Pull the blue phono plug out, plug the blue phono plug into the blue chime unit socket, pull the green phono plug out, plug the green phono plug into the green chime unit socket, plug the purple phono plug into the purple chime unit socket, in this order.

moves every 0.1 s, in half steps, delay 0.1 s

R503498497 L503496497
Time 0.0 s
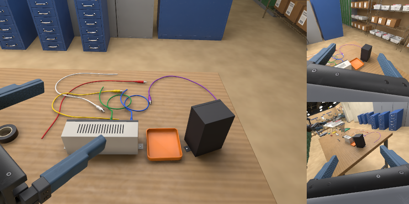C542 R655561292416517551553509584110e740660214 L477549299559514579577519439110e464628167

L513498512506498508500
L528500538515494521500
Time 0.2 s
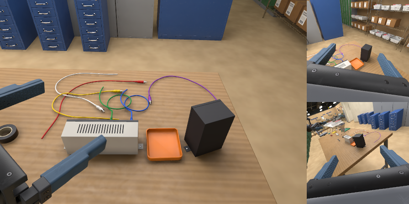C542 R655561292416517551553509584110e740660214 L478549299559514579577519439110e464628167

L540502556522492530500
L545502559524490532500
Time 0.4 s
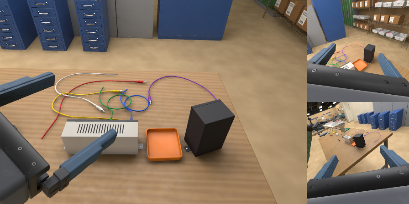C542 R656561292416517551553509584110e740660214 L481550304556514582576530443110e464628168

L543504557524490530500
L543502557524490530500
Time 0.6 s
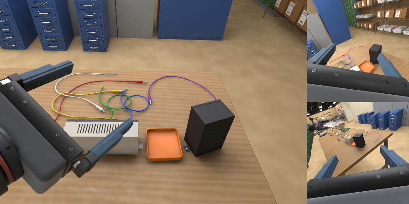C542 R655561292416517551553509584110e740660214 L486551312551512585573547450110e464628172

R501496496 L542502556524490532500
L542502556524492532500
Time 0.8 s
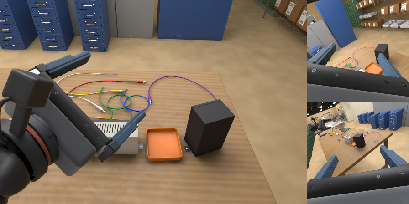C542 R655561292416517551553509584110e740660214 L491551319546510588569559457110e463627175

L542504556524492530500e494488527
L542502556524492530500
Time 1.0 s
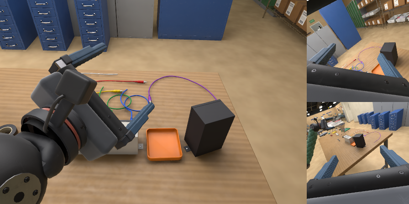C542 R655561292416517551553509584110e740660215 L494552324544509590564567462110e463627177

L540502554524492530500
L540504554524492530500
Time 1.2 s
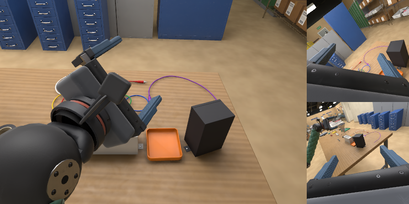C542 R655561292416517551553509584110e740660214 L498553330540505591557577470110e462625179

L542504554526494531500
L542502554526494531500
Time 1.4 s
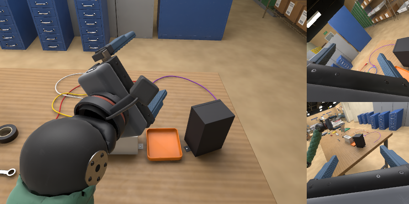C542 R655561292416517551553509584110e740660214 L503554338537500593546587482110e463625185

L538502553524494530500
L540502554526496531500
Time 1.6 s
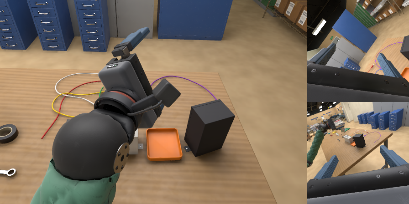C542 R655561292416517551553509584110e740660214 L506554342536497593539591488110e463625187

L540504554526496531500e497486543
L539506551526498531500e496482543
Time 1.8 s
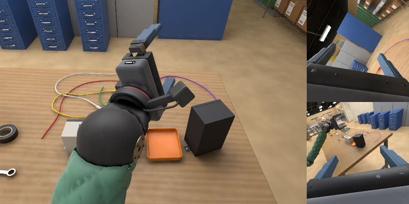C542 R655561292416517551553509584110e740660214 L510555348535492593528596498110e463624192

L536506553526498531500e493476544
L536506553526500531500e489466545
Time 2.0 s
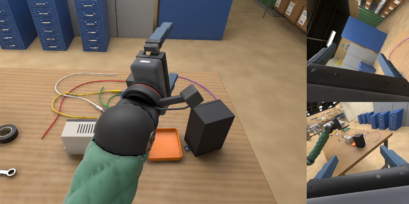C542 R655561292416517551553509584110e740660215 L514556354535487593517598507110e463622196

L534506552524500530500e481450542
L533506550524502530500e473432542
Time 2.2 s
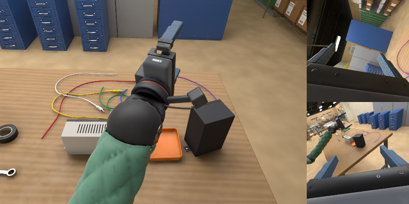C542 R655561292416517551553509584110e740660215 L518557360537483591506598516110e462619200

L534504548524504530500e462408543
L532506547524504530500
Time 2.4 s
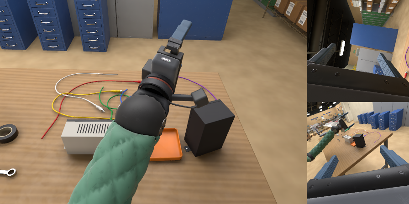C542 R655561292416517551553509584110e740660214 L521558366540479589495597525110e459613204

L525506543521504527500e457374546
L519504535517506526500e466378544
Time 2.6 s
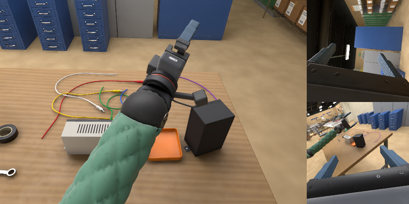C542 R655561292416517551553509584110e740660215 L525559373545475586483592536110e453597211

L515504527514508523500e480402540
L514504523512510522500e490422541
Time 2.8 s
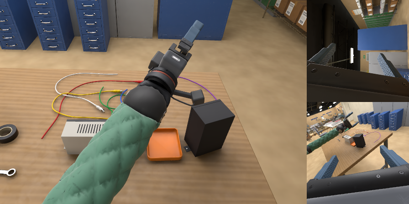C542 R655561292416517551553509584110e740660215 L526560375548474584478589540110e452591212

L514504523511510520500e498440541
R502498499 L512504522509510519500e504458541
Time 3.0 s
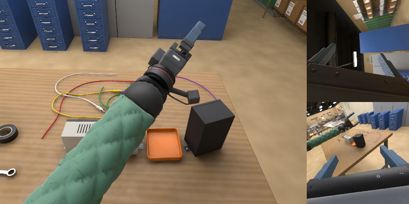C542 R655561292416517551553509584110e740660215 L528561378553474581473585545110e450583216

L512504522510514522497e510470543
L511508524513518525500e516480551
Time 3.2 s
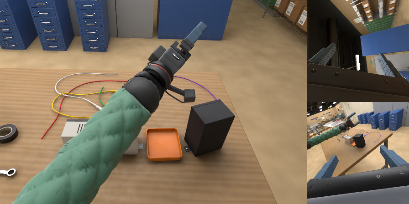C542 R655561292416517551553509584110e740660215 L528561381557475578469581549110e450578219

L511510526515522527493e521488554
L509514526516522530500
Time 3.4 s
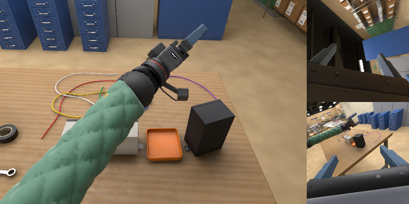C542 R655561292416517551553509584110e740660214 L529563384565477572465575556103e451576223

L506514523517522528496
L501514517517524526500
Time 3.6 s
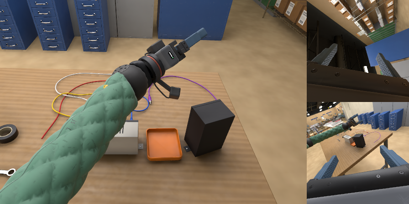C542 R655561292416517551553509584110e740660214 L530565387575481564462566565099e454574230

L500516515517526526495
L496516513519526527500
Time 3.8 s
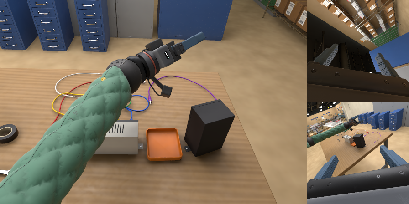C542 R655561292416517551553509584110e740660214 L530567389582485555463558572094e457574235

L497518510518524524496
L496518507518524524500
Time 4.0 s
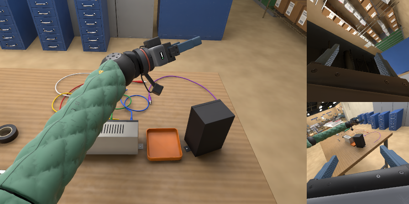C542 R655561292416517551553509584110e740660214 L529570391588489546465550579090e459574240

L494518507520526525495
L492518506520526525500
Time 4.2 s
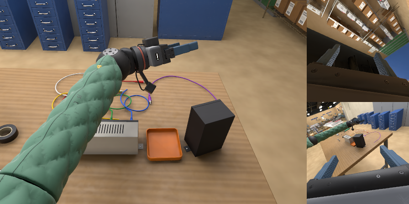C542 R655561292416517551553509584110e740660214 L529571391591492540467543584085e461574242

L491520503520526523496
L489518501520526523500
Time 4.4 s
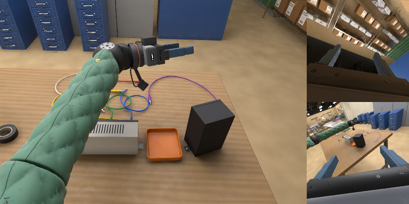C542 R655561292416517551553509584110e740660214 L527575392596499528474532591081e466574250

L490520499520526525496
L489520497518526524500
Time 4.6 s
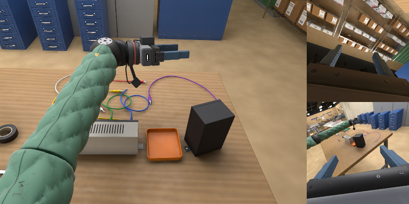C542 R655561292416517551553509584110e740660214 L526577393598504521479525594077e468574252

L489520497518526522495
L487518496520528523500
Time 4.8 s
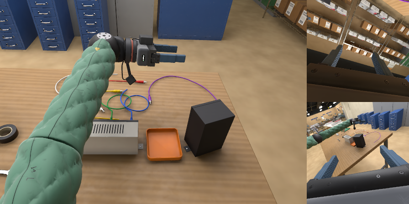C542 R655561292416517551553509584110e740660214 L524580392599513510488515598072e473572259

L487520494520528523496
L486520492520526525500
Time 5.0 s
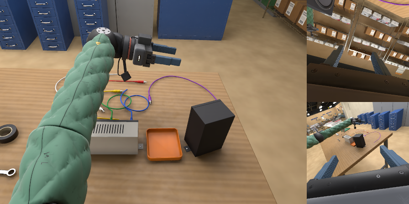C542 R655561292416517551553509584110e740660214 L523582392598518503495509599068e475571262

L486520492520526525495
L486518490520526523500
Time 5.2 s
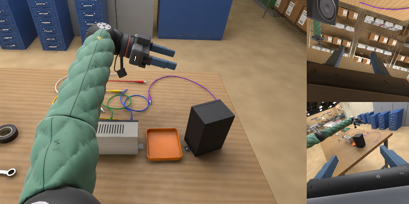C542 R655561292416517551553509584110e740660214 L521584392596527496503502600063e479570266

L484520489520526523496
L483520487520526523500
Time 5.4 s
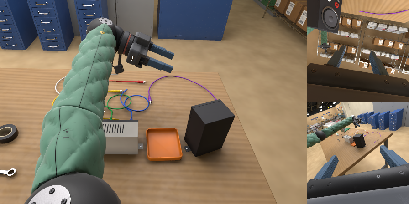C542 R655561292416517551553509584110e740660214 L519587391593535489513495599059e482567270

L484518485520526525496
L484518483520526525500
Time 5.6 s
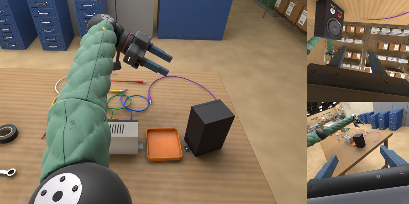C542 R655561292416517551553509584110e740660214 L517590390587545482525489596055e485565273

L483516480520526523495
L483518480520526523500
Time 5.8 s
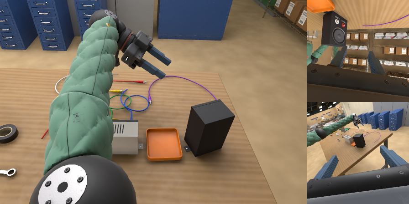C542 R655561292416517551553509584110e740660214 L515592388581554478535484592050e486563273

L481518480520528523496
L482516478520528523500
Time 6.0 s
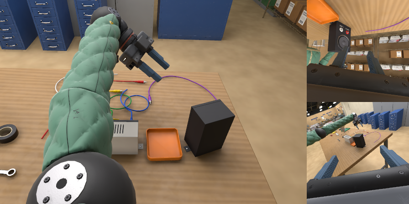C542 R655561292416517551553509584110e740660214 L513594386574562474546481587046e485561273

L482514476520528523496
L480514475518528522500
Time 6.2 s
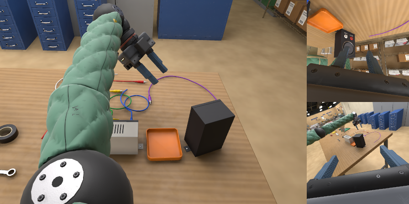C542 R655561292416517551553509584110e740660214 L511597384566569472556479580042e484560272

L480512475517530520495
L479510473517532520500
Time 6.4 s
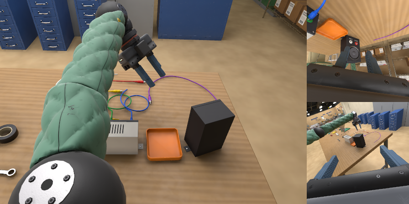C542 R655561292416517551553509584110e740660214 L509598383560574471563479575037e483559271

L479510473515532519496
L477510472515532519500
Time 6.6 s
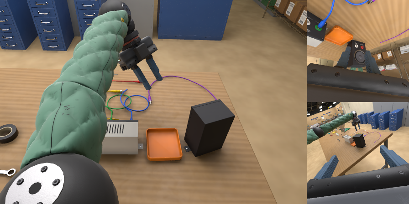C542 R655561292416517551553509584110e740660214 L506600379549581468575479563033e480557269

L477510472513532519495
L475508472513534519500
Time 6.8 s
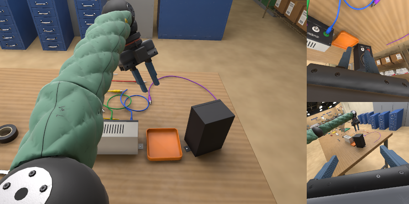C542 R655561292416517551553509584110e740660214 L504601377542585468581481555028e479557268

L478506470511534518496
L476506470513534519500
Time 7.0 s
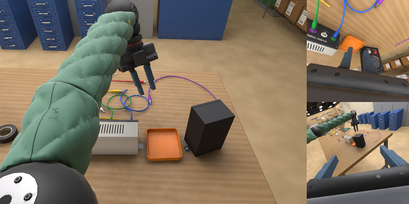C542 R655561292416517551553509584110e740660214 L501602375532589467589485544024e477556266

L478506470514534517500
L476506468512532516500
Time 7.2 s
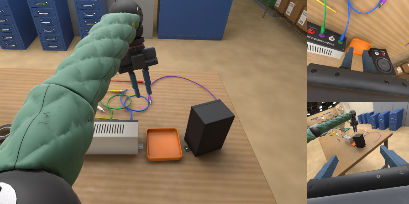C542 R655561292416517551553509584110e740660214 L499603372522592468594489532024e474555263

L476506468512534516500
L476504470512534516500e482490478
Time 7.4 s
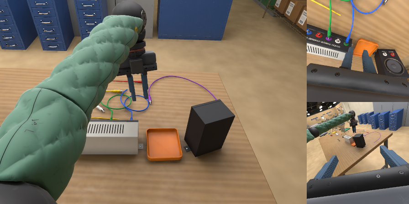C542 R655561292416517551553509584110e740660214 L496604368513594470598493520024e471554260

L483502474511528514500
L490498484506516508500
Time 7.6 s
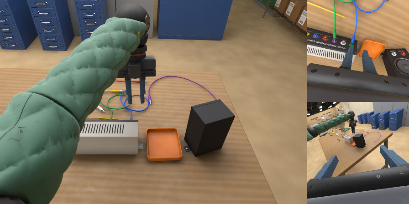C542 R655561292416517551553509584110e740660214 L493605366504596473600498507024e468553256

hold
hold
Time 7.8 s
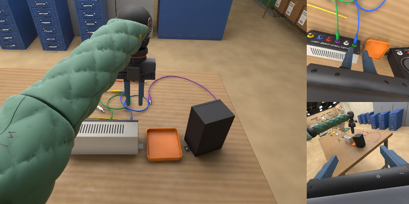C542 R655561292416517551553509584110e740660214 L492605365500597474600500503024e466552254

hold
hold
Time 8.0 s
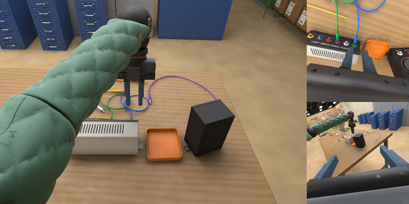C542 R655561292416517551553509584110e740660214 L492606365501597474600500503024e466552254

hold
L504492495
L504490495
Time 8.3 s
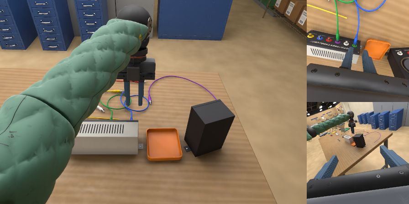C542 R655561292416517551553509584110e740660214 L492606365501597474600500503024e466552254

hold
hold
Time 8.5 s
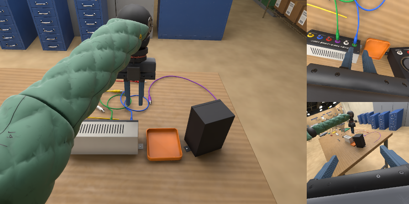C542 R655561292416517551553509584110e740660214 L493605364501597474600500503024e466552254

L501496496
hold
L501500496
L499508496
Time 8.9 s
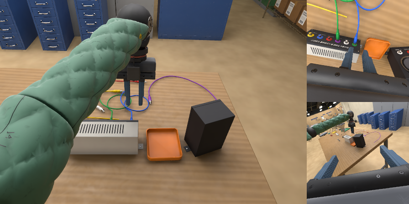C542 R655561292416517551553509584110e740660214 L493605364501597474600500503024e466552254

L496520493
L492538491
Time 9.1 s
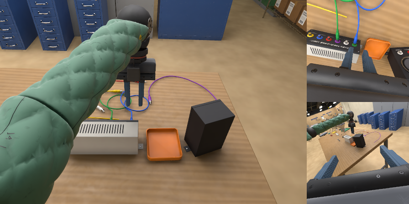C542 R655561292416517551553509584110e740660214 L492607364501597474600500503024e465553253

L491548489
L493546488
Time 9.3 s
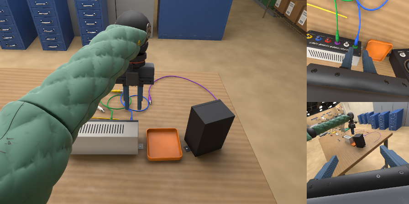C542 R655561292416517551553509584110e740660214 L492610363501597474600500503024e465554253

L497540489
L502536488500500500500
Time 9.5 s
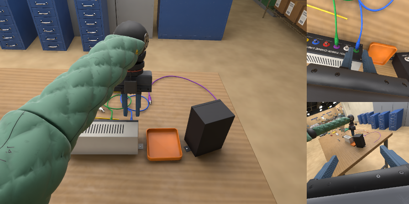C542 R655561292416517551553509584110e740660214 L490616362501597474600500503024e465556252

L502532488
L501524490
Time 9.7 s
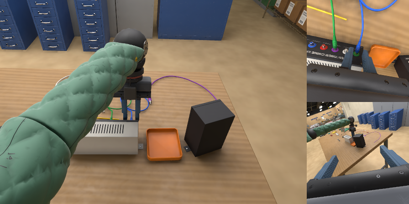C542 R655561292416517551553509584110e740660214 L491621361501597474600500503024e464557251

L500516492
hold
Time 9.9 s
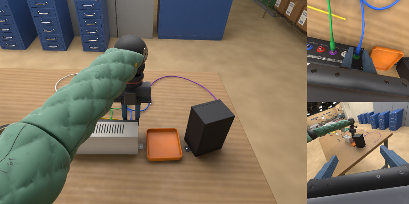C542 R655561292416517551553509584110e740660214 L490624360501597474600500503024e464558250

hold
L502494499500500500476
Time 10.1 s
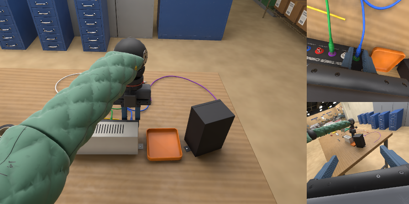C542 R655561292416517551553509584110e740660214 L490624360501597474600500503024e464558250

hold
hold
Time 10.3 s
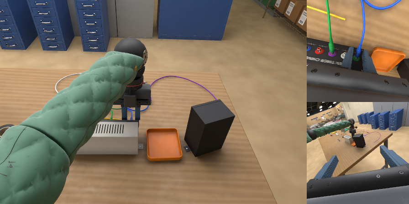C542 R655561292416517551553509584110e740660214 L490624360501597474600500503024e464558250

hold
hold
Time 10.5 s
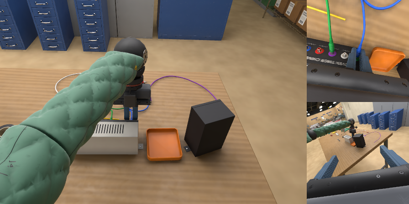C542 R655561292416517551553509584110e740660214 L490624360501597474600500503010e464558250

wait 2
L503496505
L503496511
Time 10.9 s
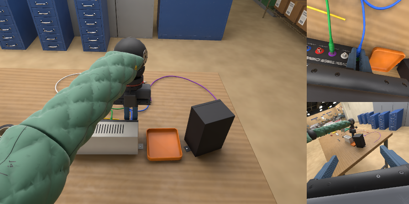C542 R655561292416517551553509584110e740660214 L490624360501596474600500503010e464558250

L502496520
L501496525
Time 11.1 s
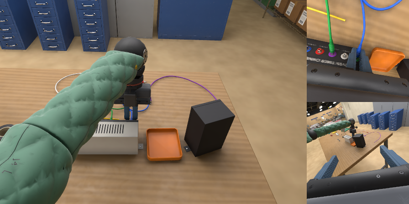C542 R655561292416517551553509584110e740660214 L490624361501596473600500503010e465558251

L501496525
L501496517
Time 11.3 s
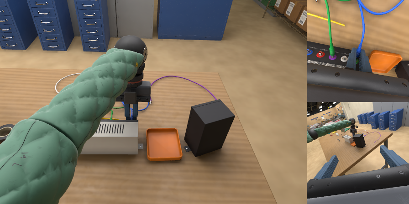C542 R655561292416517551553509584110e740660214 L490624364501596473600500503010e466559253

L502494507
L502494501
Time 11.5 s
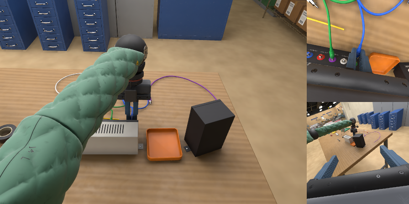C542 R655561292416517551553509584110e740660214 L490624366501596474600500503010e467559255

hold
hold
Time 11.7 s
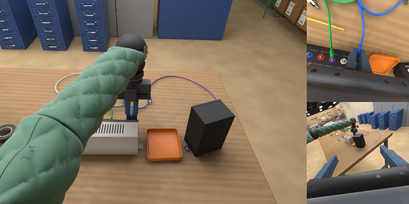C542 R655561292416517551553509584110e740660214 L490624366501597474600500503010e468559255

hold
hold
hold
L502496499
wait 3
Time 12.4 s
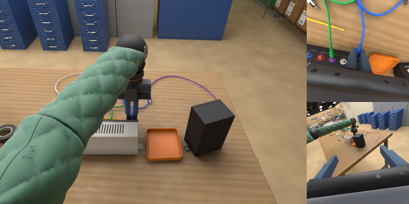C542 R655561292416517551553509584110e740660214 L490624366501597474600500503010e468559256

L500486500
L493472504
L475458507
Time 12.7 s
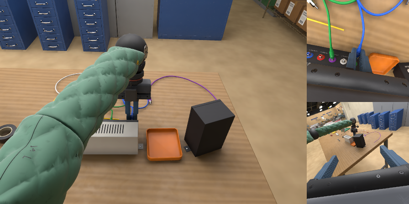C542 R655561292416517551553509584110e740660214 L490623367501597474600500503010e468558256

L454454507
L426466503
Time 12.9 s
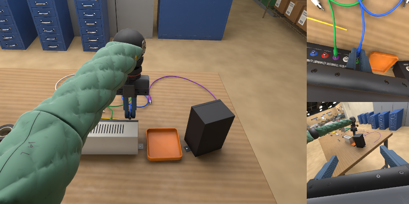C542 R655561292416517551553509584110e740660214 L487619368501597474600500503010e468557256

L405484497
L397496494
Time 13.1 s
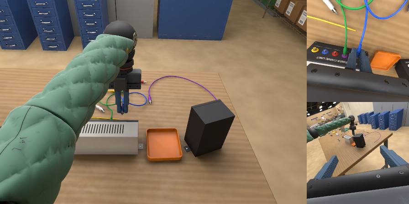C542 R655561292416517551553509584110e740660214 L478616368501596474600500503010e467556255

L408504493e509496511
L434518489e508502509
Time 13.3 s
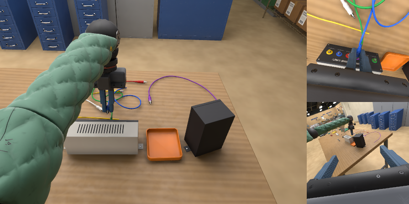C542 R655561292416517551553509584110e740660214 L467617368502596474600499503010e467556255

L460528486
L481532486
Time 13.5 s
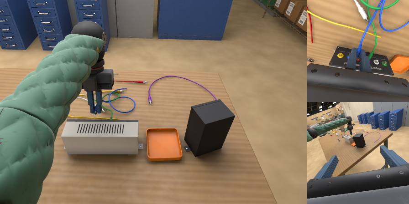C542 R655561292416517551553509584110e740660214 L462618367501596474600499503010e467555254

L493522489
L498510493
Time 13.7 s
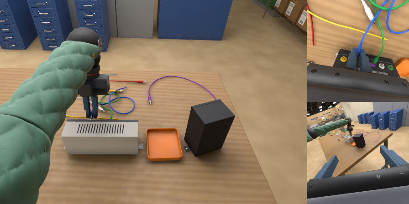C542 R655561292416517551553509584110e740660214 L460622366501596474600500503010e466557253

hold
hold
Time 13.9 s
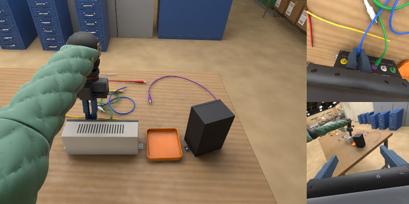C542 R655561292416517551553509584110e740660214 L459624365501596474600500503010e466557253

hold
hold
L503496490
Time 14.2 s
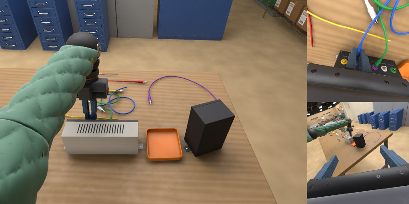C542 R655561292416517551553509584110e740660214 L459624365501597474600500503010e466557253

L503496484
L503494482
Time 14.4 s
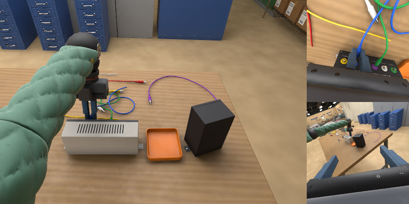C542 R655561292416517551553509584110e740660214 L459624364501597474600500503010e465557252

L503494484
L503496484
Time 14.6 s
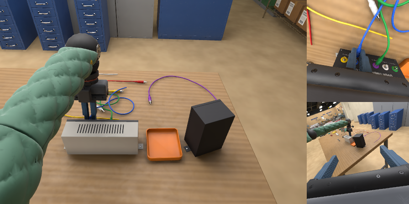C542 R655561292416517551553509584110e740660214 L459624363501597474600500503010e463557250

L503496484
L503496484498500499500
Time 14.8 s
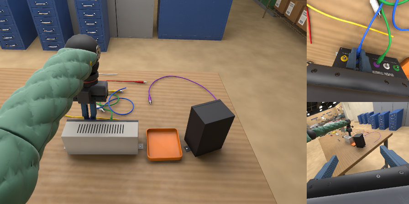C542 R655561292416517551553509584110e740660214 L459624362501597474600500503010e463557249

L503496482
L503496482498500501500
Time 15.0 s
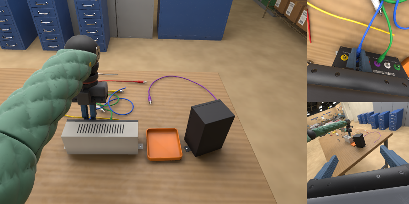C542 R655561292416517551553509584110e740660214 L459624360501596474600500503010e462557248

L503496482
hold
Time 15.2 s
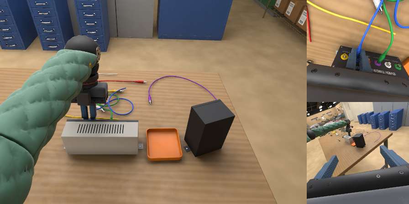C542 R655561292416517551553509584110e740660214 L459624360500597474600501502010e461557247

hold
L504496495
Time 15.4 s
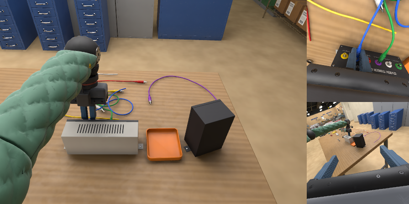C542 R655561292416517551553509584110e740660214 L459624359500597474600501503010e461557246

L501496502501500498500
hold
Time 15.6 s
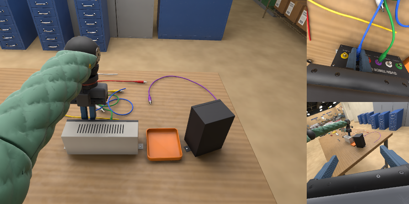C542 R655561292416517551553509584110e740660214 L459624359501596474600500503010e461557247

hold
hold
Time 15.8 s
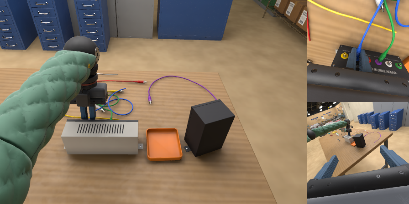C542 R655561292416517551553509584110e740660214 L459624359501597474600500503010e461557247

L501496502499500502514
hold
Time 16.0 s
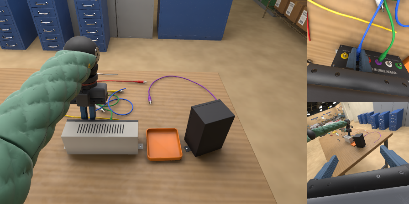C542 R655561292416517551553509584110e740660214 L459624359501596473600500503010e461557247

L501496502502500501500
hold
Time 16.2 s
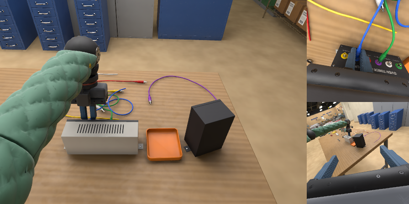C542 R655561292416517551553509584110e740660214 L459624359500596473600500503023e462557247

hold
hold
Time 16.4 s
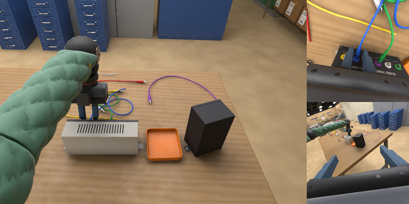C542 R655561292416517551553509584110e740660214 L459624360501596474600500503024e462557247

L501494496
hold
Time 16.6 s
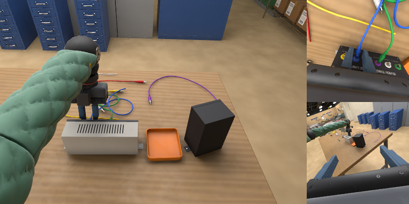C542 R655561292416517551553509584110e740660214 L459624360500596474600500503024e462557247

hold
L502486501
L503474503
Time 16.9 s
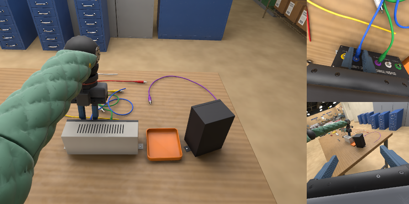C542 R655561292416517551553509584110e740660214 L459624360501597474600500503024e461557247

L510460507
L522454509
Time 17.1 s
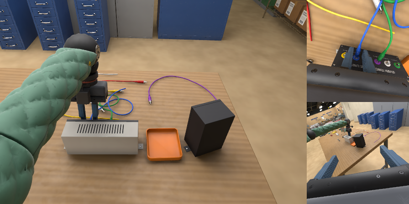C542 R655561292416517551553509584110e740660214 L459621360501597474600500503024e462556248

L548466506
L568486502
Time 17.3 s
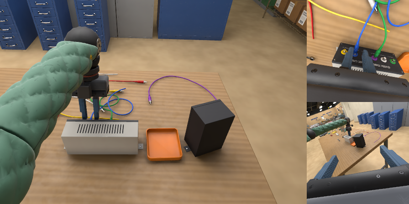C542 R655561292416517551553509584110e740660214 L461618361501597474600500503024e462555248

L568500497
L552508495
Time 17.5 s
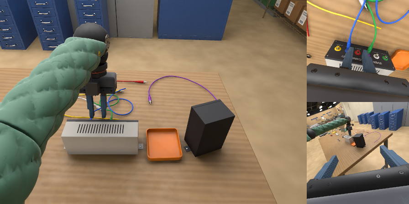C542 R655561292416517551553509584110e740660214 L470617362500597474600501503024e463555249

L528520492
L512528489
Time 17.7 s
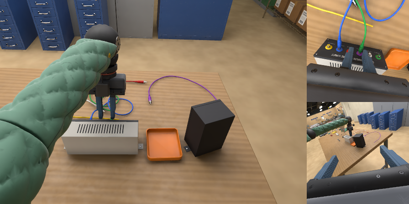C542 R655561292416517551553509584110e740660214 L473618362500597474600501503024e463556249

L503528489
L503520490
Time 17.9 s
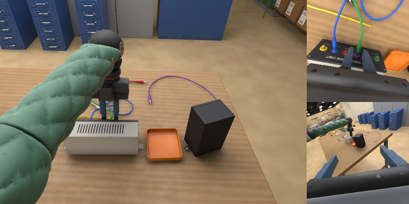C542 R655561292416517551553509584110e740660214 L475622360500597474600500503024e462557248

hold
L501500496
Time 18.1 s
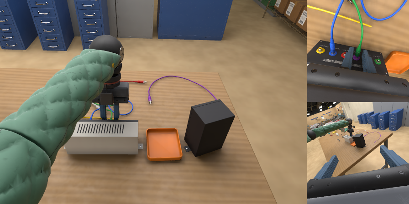C542 R655561292416517551553509584110e740660214 L475624360500596474600500503024e462558248

hold
L501496496502500501476
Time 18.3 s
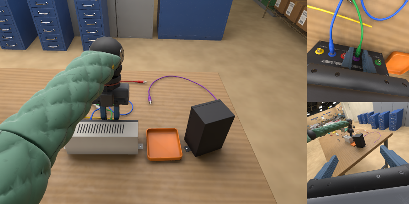C542 R655561292416517551553509584110e740660214 L475624360500596474600500503024e462558248

hold
L501496498500500500500
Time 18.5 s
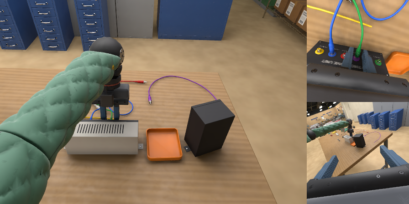C542 R655561292416517551553509584110e740660214 L475624360500597474600500503023e462558248

hold
hold
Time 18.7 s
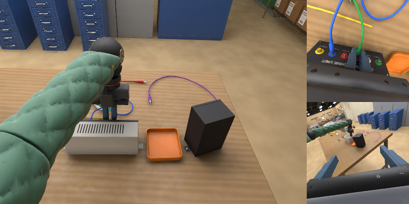C542 R655561292416517551553509584110e740660214 L475624360500597474600500503010e462558248

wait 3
L503496505
L502496513
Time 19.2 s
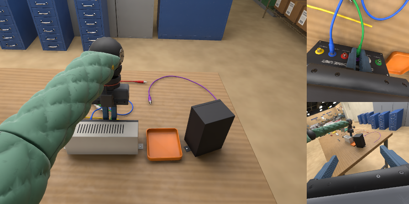C542 R655561292416517551553509584110e740660214 L475624360501597474600500503010e462558248

L502496521
L501494525
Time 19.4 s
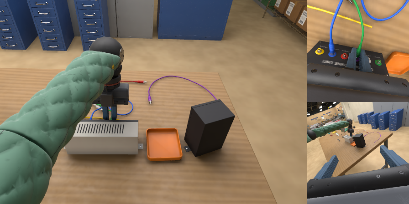C542 R655561292416517551553509584110e740660214 L475624360500596473600500503010e463558249

L501494523
L501496517
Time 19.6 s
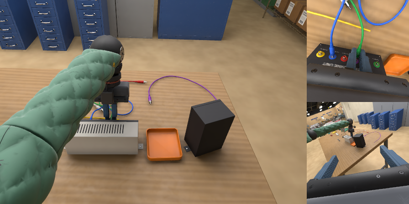C542 R655561292416517551553509584110e740660214 L475624364501597474600500503010e465558252

hold
L501494498
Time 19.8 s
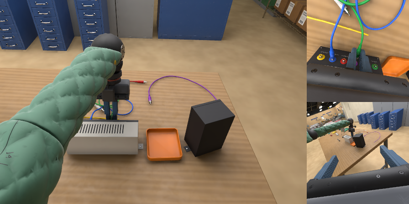C542 R655561292416517551553509584110e740660214 L475625366501597474600500503010e466559253

hold
hold
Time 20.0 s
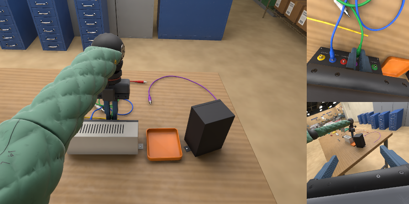C542 R655561292416517551553509584110e740660214 L475624366500597474600500503010e466558253

hold
L510496501
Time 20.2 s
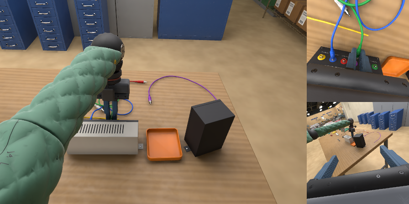C542 R655561292416517551553509584110e740660214 L475624366500597474600500503010e466558253

L520496502
L537496503
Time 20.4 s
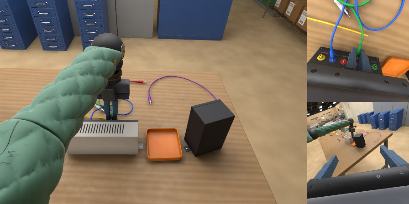C542 R655561292416517551553509584110e740660214 L476624366500597474600500503010e466559254

L550496500e518498524
L554496500e517500520
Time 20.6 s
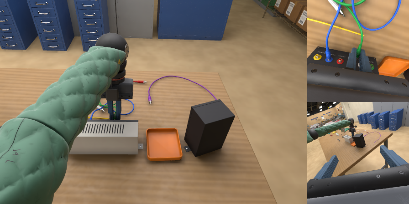C542 R655561292416517551553509584110e740660214 L478624366500597474600500503010e467559254

L551494498
L541496496
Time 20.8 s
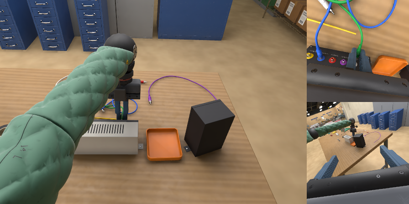C542 R655561292416517551553509584110e740660215 L485624367500597474600501503010e467558255

L529496494
hold
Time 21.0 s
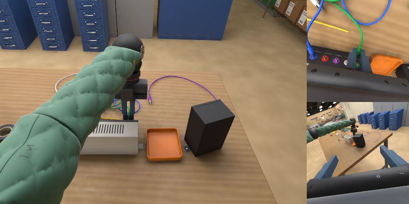C542 R655561292416517551553509584110e740660215 L488625366500597474600501503010e468558255

hold
hold
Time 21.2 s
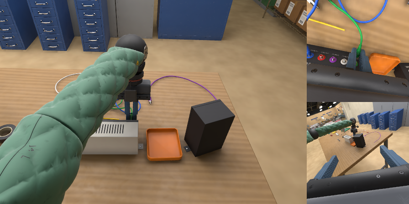C542 R655561292416517551553509584110e740660215 L490625366500597474600500503010e468558255

L502496492
L502496486
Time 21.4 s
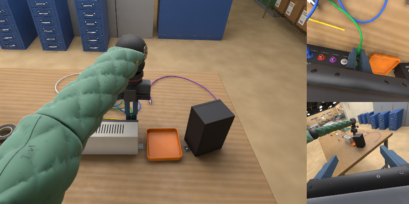C542 R655561292416517551553509584110e740660215 L490625366500597474600500503010e467558255

L503494482
L503494484
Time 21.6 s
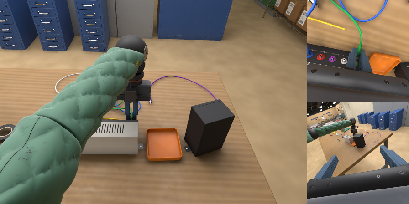C542 R655561292416517551553509584110e740660214 L490625365500597474600500503010e466558254

L501496484
L501496484498500499500
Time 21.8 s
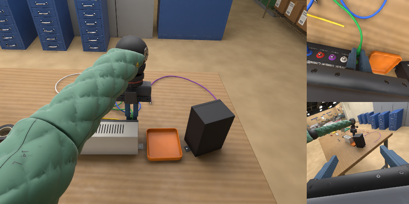C542 R655561292416517551553509584110e740660214 L490624364500597474600500503010e466558253

L503496484
L503496482
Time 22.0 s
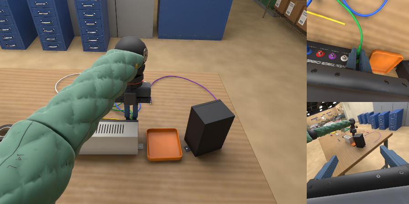C542 R655561292416517551553509584110e740660214 L490624362501597474600500503010e465558252

L503496482
L502496480496500501500
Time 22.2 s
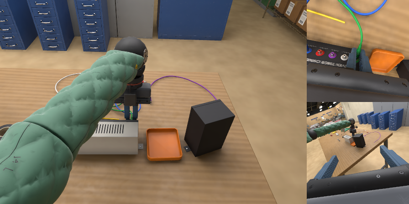C542 R655561292416517551553509584110e740660214 L490624361501597474600500503010e464558251

hold
L503496489
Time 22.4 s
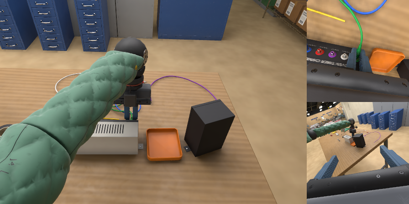C542 R655561292416517551553509584110e740660214 L490624360500597474600500503010e464558250

L503496497498500499500
L502496501500500500500
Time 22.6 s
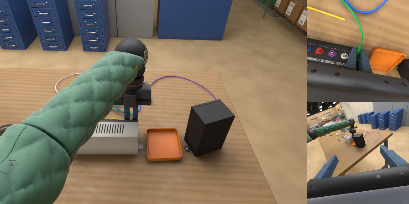C542 R655561292416517551553509584110e740660214 L490624360500596474600501503010e464558250

L502496501
hold
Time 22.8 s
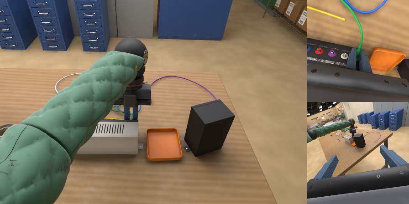C542 R655561292416517551553509584110e740660214 L490624360500596474600500503010e464558250

L500496500500500500500
hold
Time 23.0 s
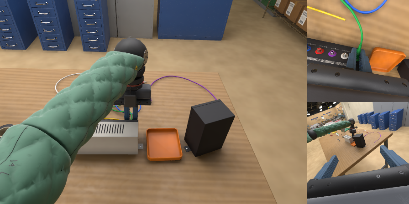C542 R655561292416517551553509584110e740660214 L490624360500596474600500503010e464558251

L500496500500500500514
hold
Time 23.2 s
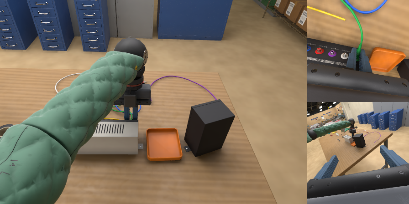C542 R655561292416517551553509584110e740660214 L490624360501596473600500503010e464558251

L502496501
hold
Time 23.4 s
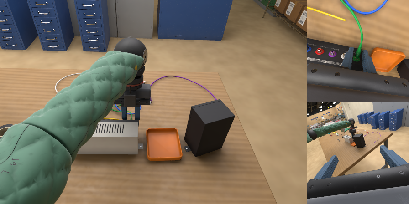C542 R655561292416517551553509584110e740660214 L490625361501596473600500503024e464558251

hold
hold
hold
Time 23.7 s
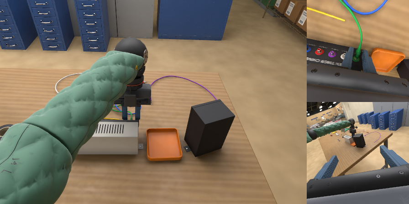C542 R655561292416517551553509584110e740660215 L490624361500596473600500503024e464558251

hold
hold
L501496496
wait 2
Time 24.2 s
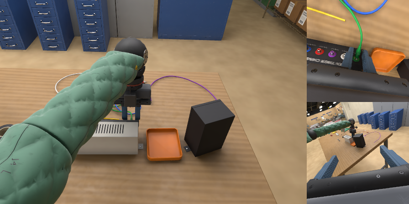C542 R655561292416517551553509584110e740660214 L490624360500596473600500503024e464558251

L501496498
hold
L501492498
L502482501
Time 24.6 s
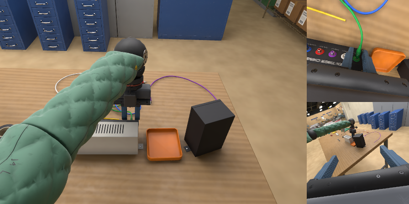C542 R655561292416517551553509584110e740660214 L490624360500596473600500503024e464558251

L502470507
L504456514
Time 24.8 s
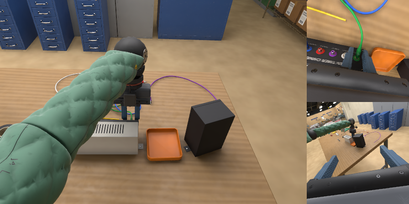C542 R655561292416517551553509584110e740660214 L490623361500596473600500503024e464558251

L510456528502498501500
L520470550502496501500
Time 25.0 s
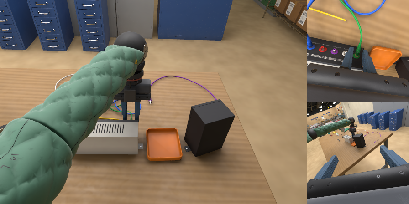C542 R655561292416517551553509584110e740660214 L490620362501596473600500503024e465557252

L531486570500494500500
R502498499 L537490584500494500500
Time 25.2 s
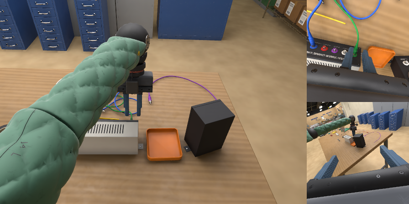C542 R655561292416517551553509584110e740660214 L492616367501597474600500504024e468556256

L537494586500494500500
L539496587502494501500
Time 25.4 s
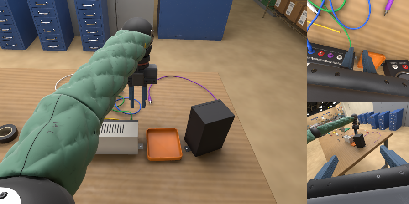C542 R655561292416517551553509584110e740660214 L495616376502596474600500507024e475557264

L537500580501494502500
L532502568501494502500
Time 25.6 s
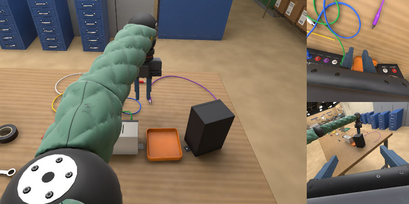C542 R655561292416517551553509584110e740660215 L499616385503596474600500509024e484557273

L525504549
L514502531502498501500
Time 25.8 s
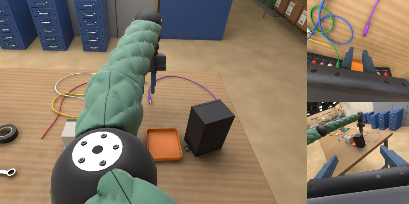C542 R656561292416517551553509584110e740660215 L502617393503596473599500511024e493557280

R499496496 L506498514
hold
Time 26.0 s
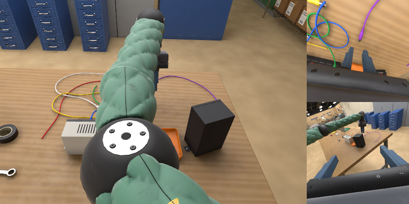C542 R656561292416517551553509584110e740660215 L504617397503596474599500512024e498557284

hold
R502498499 L503496497
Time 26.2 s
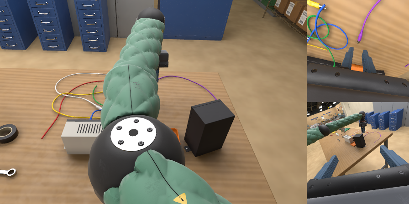C542 R655561292416517551553509584110e740660215 L504617398503597474599500512024e499557284

hold
L502500499
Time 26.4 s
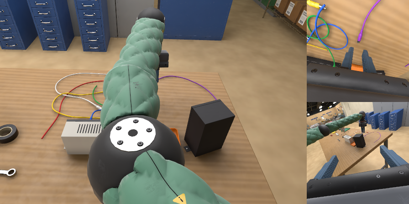C542 R655561292416517551553509584110e740660215 L504617398503597474599500512024e500557285

L502510501
L501524504500502500500
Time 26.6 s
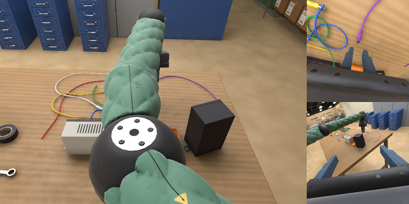C542 R655561292416517551553509584110e740660215 L504618398503597474599500512024e501558285

L500538506500504500500
L501544504
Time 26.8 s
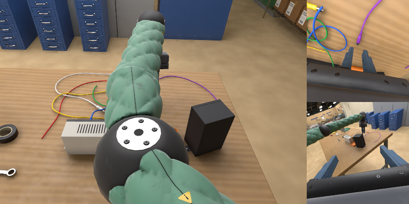C542 R655561292416517551553509584110e740660215 L504620399503597474599500512024e502559286

L502540499502502501500
L502532494
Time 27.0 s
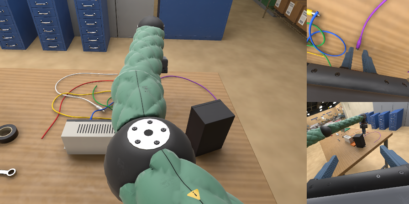C542 R655561292416517551553509584110e740660215 L504627400503596474599500510024e504562287

L502524494
L504514495
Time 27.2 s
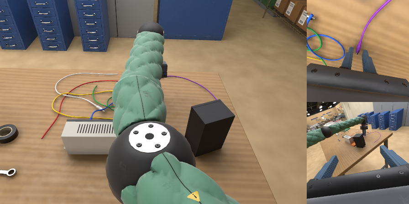C542 R655561292416517551553509584110e740660215 L504630400502597474600500510024e504563287

L502504494
hold
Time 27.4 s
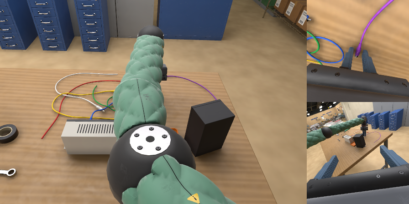C542 R655561292416517551553509584110e740660215 L504632400502597474600500510024e504564287

hold
L501496496500500500476
hold
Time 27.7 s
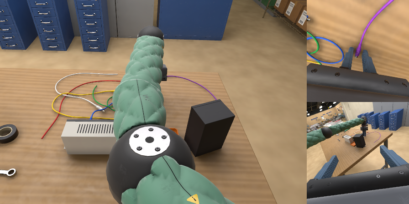C542 R655561292416517551553509584110e740660215 L504632400503597475600500510024e504564287

hold
hold
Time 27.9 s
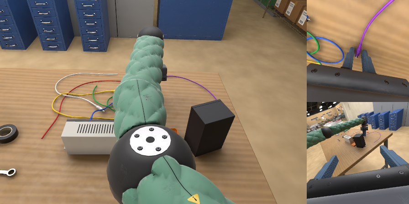C542 R655561292416517551553509584110e740660215 L504632400503597474600500510011e504564287

L504496495
hold
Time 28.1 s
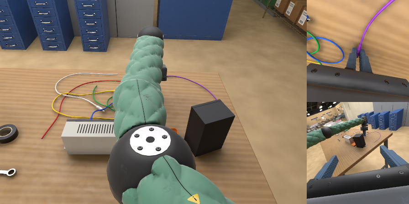C542 R655561292416517551553509584110e740660215 L504632400503597474600500510010e504564287

hold
hold
L503486497
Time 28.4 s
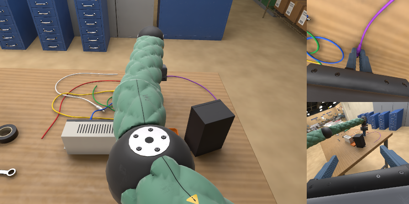C542 R655561292416517551553509584110e740660215 L504632400503597474600500510010e504564287

L501472496
L497450491
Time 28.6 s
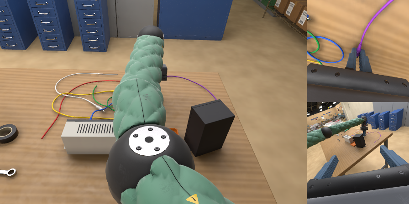C542 R655561292416517551553509584110e740660215 L504630400503597474600500510010e504563286

L489436482
L472428467
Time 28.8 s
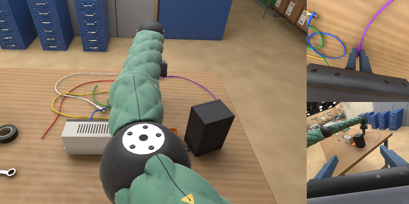C542 R655561292416517551553509584110e740660215 L503624398502597475600500510010e500560285

L457430449500502500500
L440456436500504500500e441484459
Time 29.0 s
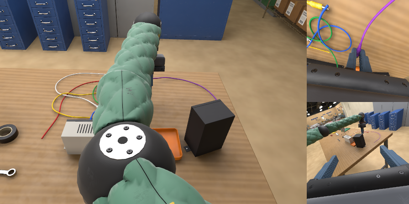C542 R655561292416517551553509584110e740660215 L500618395502597475600500510010e497559282

L428480426500506500500e435492451
L423494423
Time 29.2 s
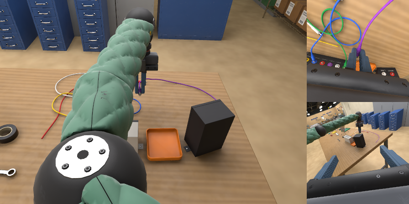C542 R655561292416517551553509584110e740660215 L491615386501597475600501507010e484555273

L423498423500506500500
L433500430
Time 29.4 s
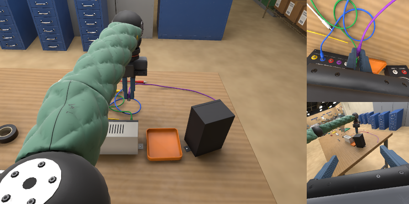C542 R655561292416517551553509584110e740660215 L485615380501597475600501506010e479555269

L448506438500504500500
L469520451
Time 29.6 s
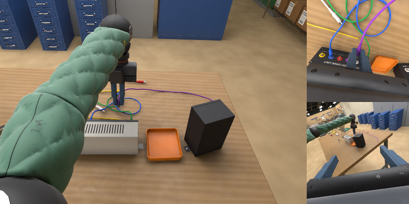C542 R655561292416517551553509584110e740660215 L478616374501597475600501504010e472555261

L484530462
R504498499 L495530474
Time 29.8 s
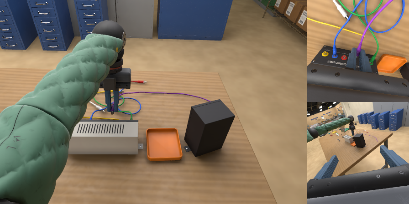C542 R655561292416517551553509584110e740660215 L475619369500597475600501503010e468556256

L499522481
L502510488
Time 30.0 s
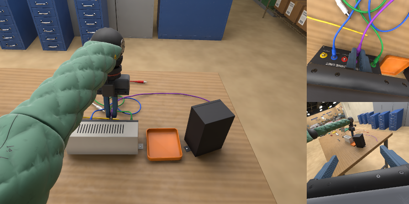C542 R656561292416517551553509584110e740660215 L475622367500597475600501503010e466557254

R501496496
hold
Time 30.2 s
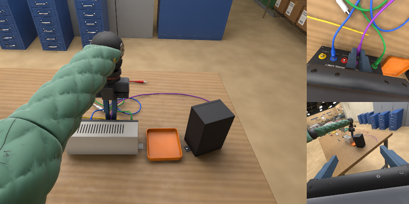C542 R656561292416517551553509584110e740660215 L474623366500597475600501504010e465558253

hold
L501496498
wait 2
L502494499
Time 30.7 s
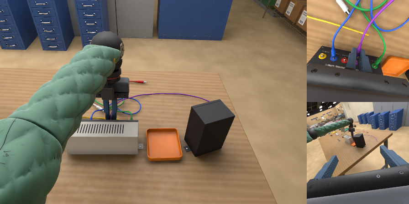C542 R655561292416517551553509584110e740660215 L475623366500597475600500503010e465558253

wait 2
L501496498
hold
L502496494
L502496488
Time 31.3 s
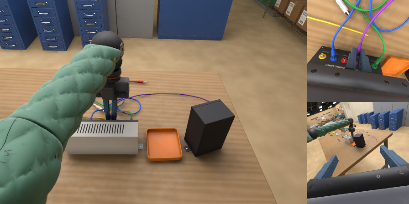C542 R655561292416517551553509584110e740660215 L474623366500597475600500503010e466558253

L503496484
R501498496 L503494484
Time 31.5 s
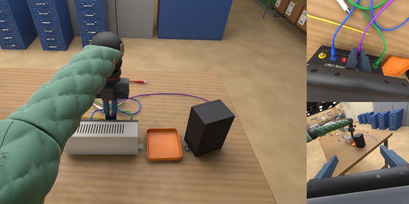C542 R655561292416517551553509584110e740660215 L475623364500597475600501503010e464558251

L503494484
L501496484498500499500
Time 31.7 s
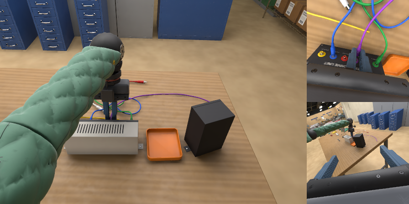C542 R655561292416517551553509584110e740660215 L475623363500597475600501503010e463557250

L501496484
L501496482498500499500
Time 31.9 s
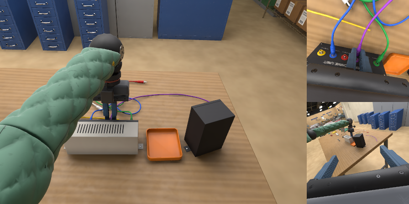C542 R655561292416517551553509584110e740660215 L475623362501597475600500503010e463557249

L501496482
L501496482
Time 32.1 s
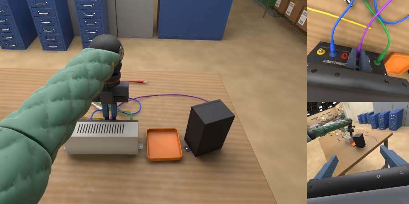C542 R655561292416517551553509584110e740660215 L475623361501597475600500503010e462557248

L503496484
R503496497 L502496486496500501500
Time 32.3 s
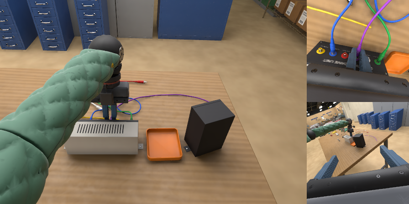C542 R655561292416517551553509584110e740660215 L475623360501597475600500503010e461557247

L502496492
L502494501500500500500
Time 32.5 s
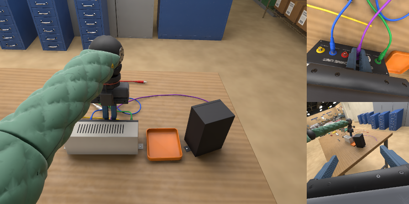C542 R655561292416517551553509584110e740660215 L475623360500597475600501503010e461557247

L501494502
hold
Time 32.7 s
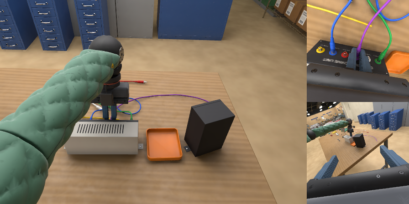C542 R655561292416517551553509584110e740660215 L475623360501597475600500503010e461557247

R501498498
L499494502
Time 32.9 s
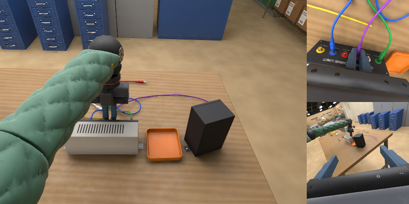C542 R655561292416517551553509584110e740660215 L475623360501597475600500503010e462557247

hold
L499494502502500501514
hold
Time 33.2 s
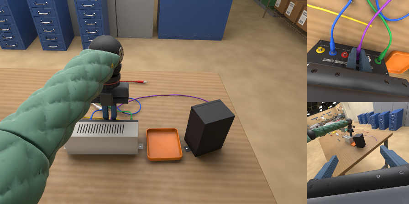C542 R655561292416517551553509584110e740660215 L475623360501597474600500503010e462557248

L501494502
hold
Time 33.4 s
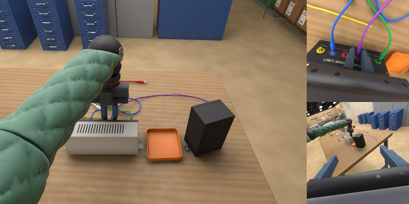C542 R655561292416517551553509584110e740660215 L475623360501597475600500503024e462557248

R503498497 L502492499
L502484501
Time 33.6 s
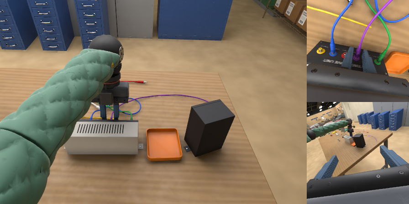C542 R655561292416517551553509584110e740660215 L475623361501597475600500503024e462557248

L501470502
L502456507
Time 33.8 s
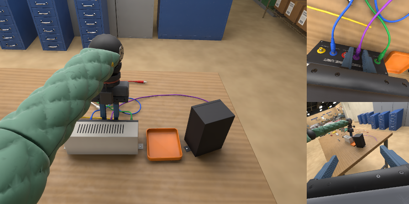C542 R655561292416517551553509584110e740660214 L475622361501597475600500503024e462557248

L502442509
L502430509
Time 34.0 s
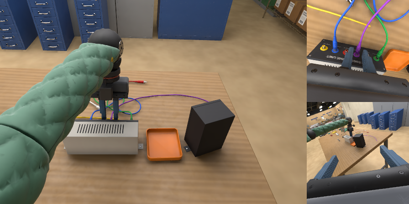C542 R655561292416517551553509584110e740660214 L475617362501597475600500503024e463555249

L502424507e515478521
L501428504e515478521
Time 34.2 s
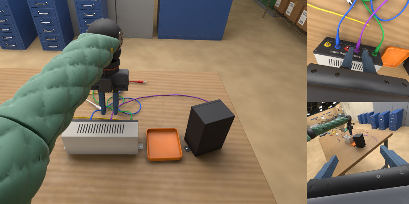C542 R655561292416517551553509584110e740660214 L475612363501597475600500503024e463554249

L501444502
L501462502
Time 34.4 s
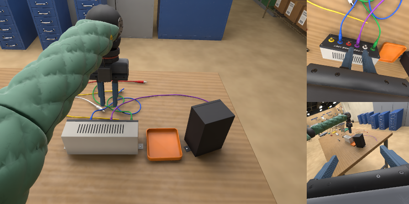C542 R655561292416517551553509584110e740660215 L475604364501597475600500503024e463551250

L500478500
hold
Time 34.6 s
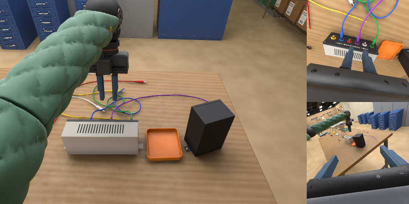C542 R655561292416517551553509584110e740660215 L475600364501597475600500503024e464550251

hold
hold
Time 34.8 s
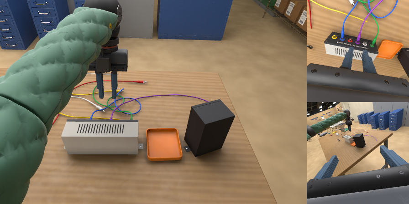C542 R655561292416517551553509584110e740660215 L474599364501597475600500503024e464550251

hold
hold
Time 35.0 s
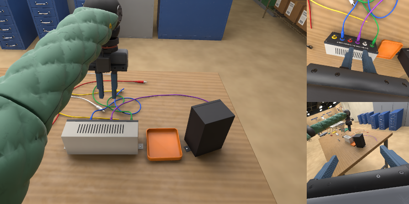C542 R655561292416517551553509584110e740660215 L474599364500597475600500503024e464550251

L503494497
hold
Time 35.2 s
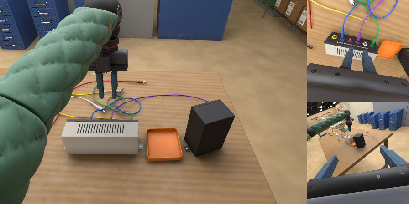C542 R655561292416517551553509584110e740660215 L474599364500597475600500503024e464550251

hold
L503496497
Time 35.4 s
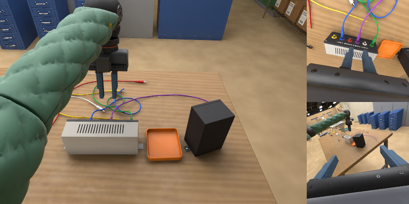C542 R655561292416517551553509584110e740660215 L475599364500597475600500503024e464550251

hold
hold
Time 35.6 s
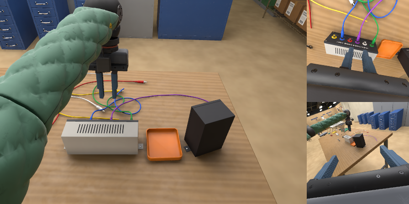C542 R655561292416517551553509584110e740660215 L475599364500597475600500503024e464550251

done
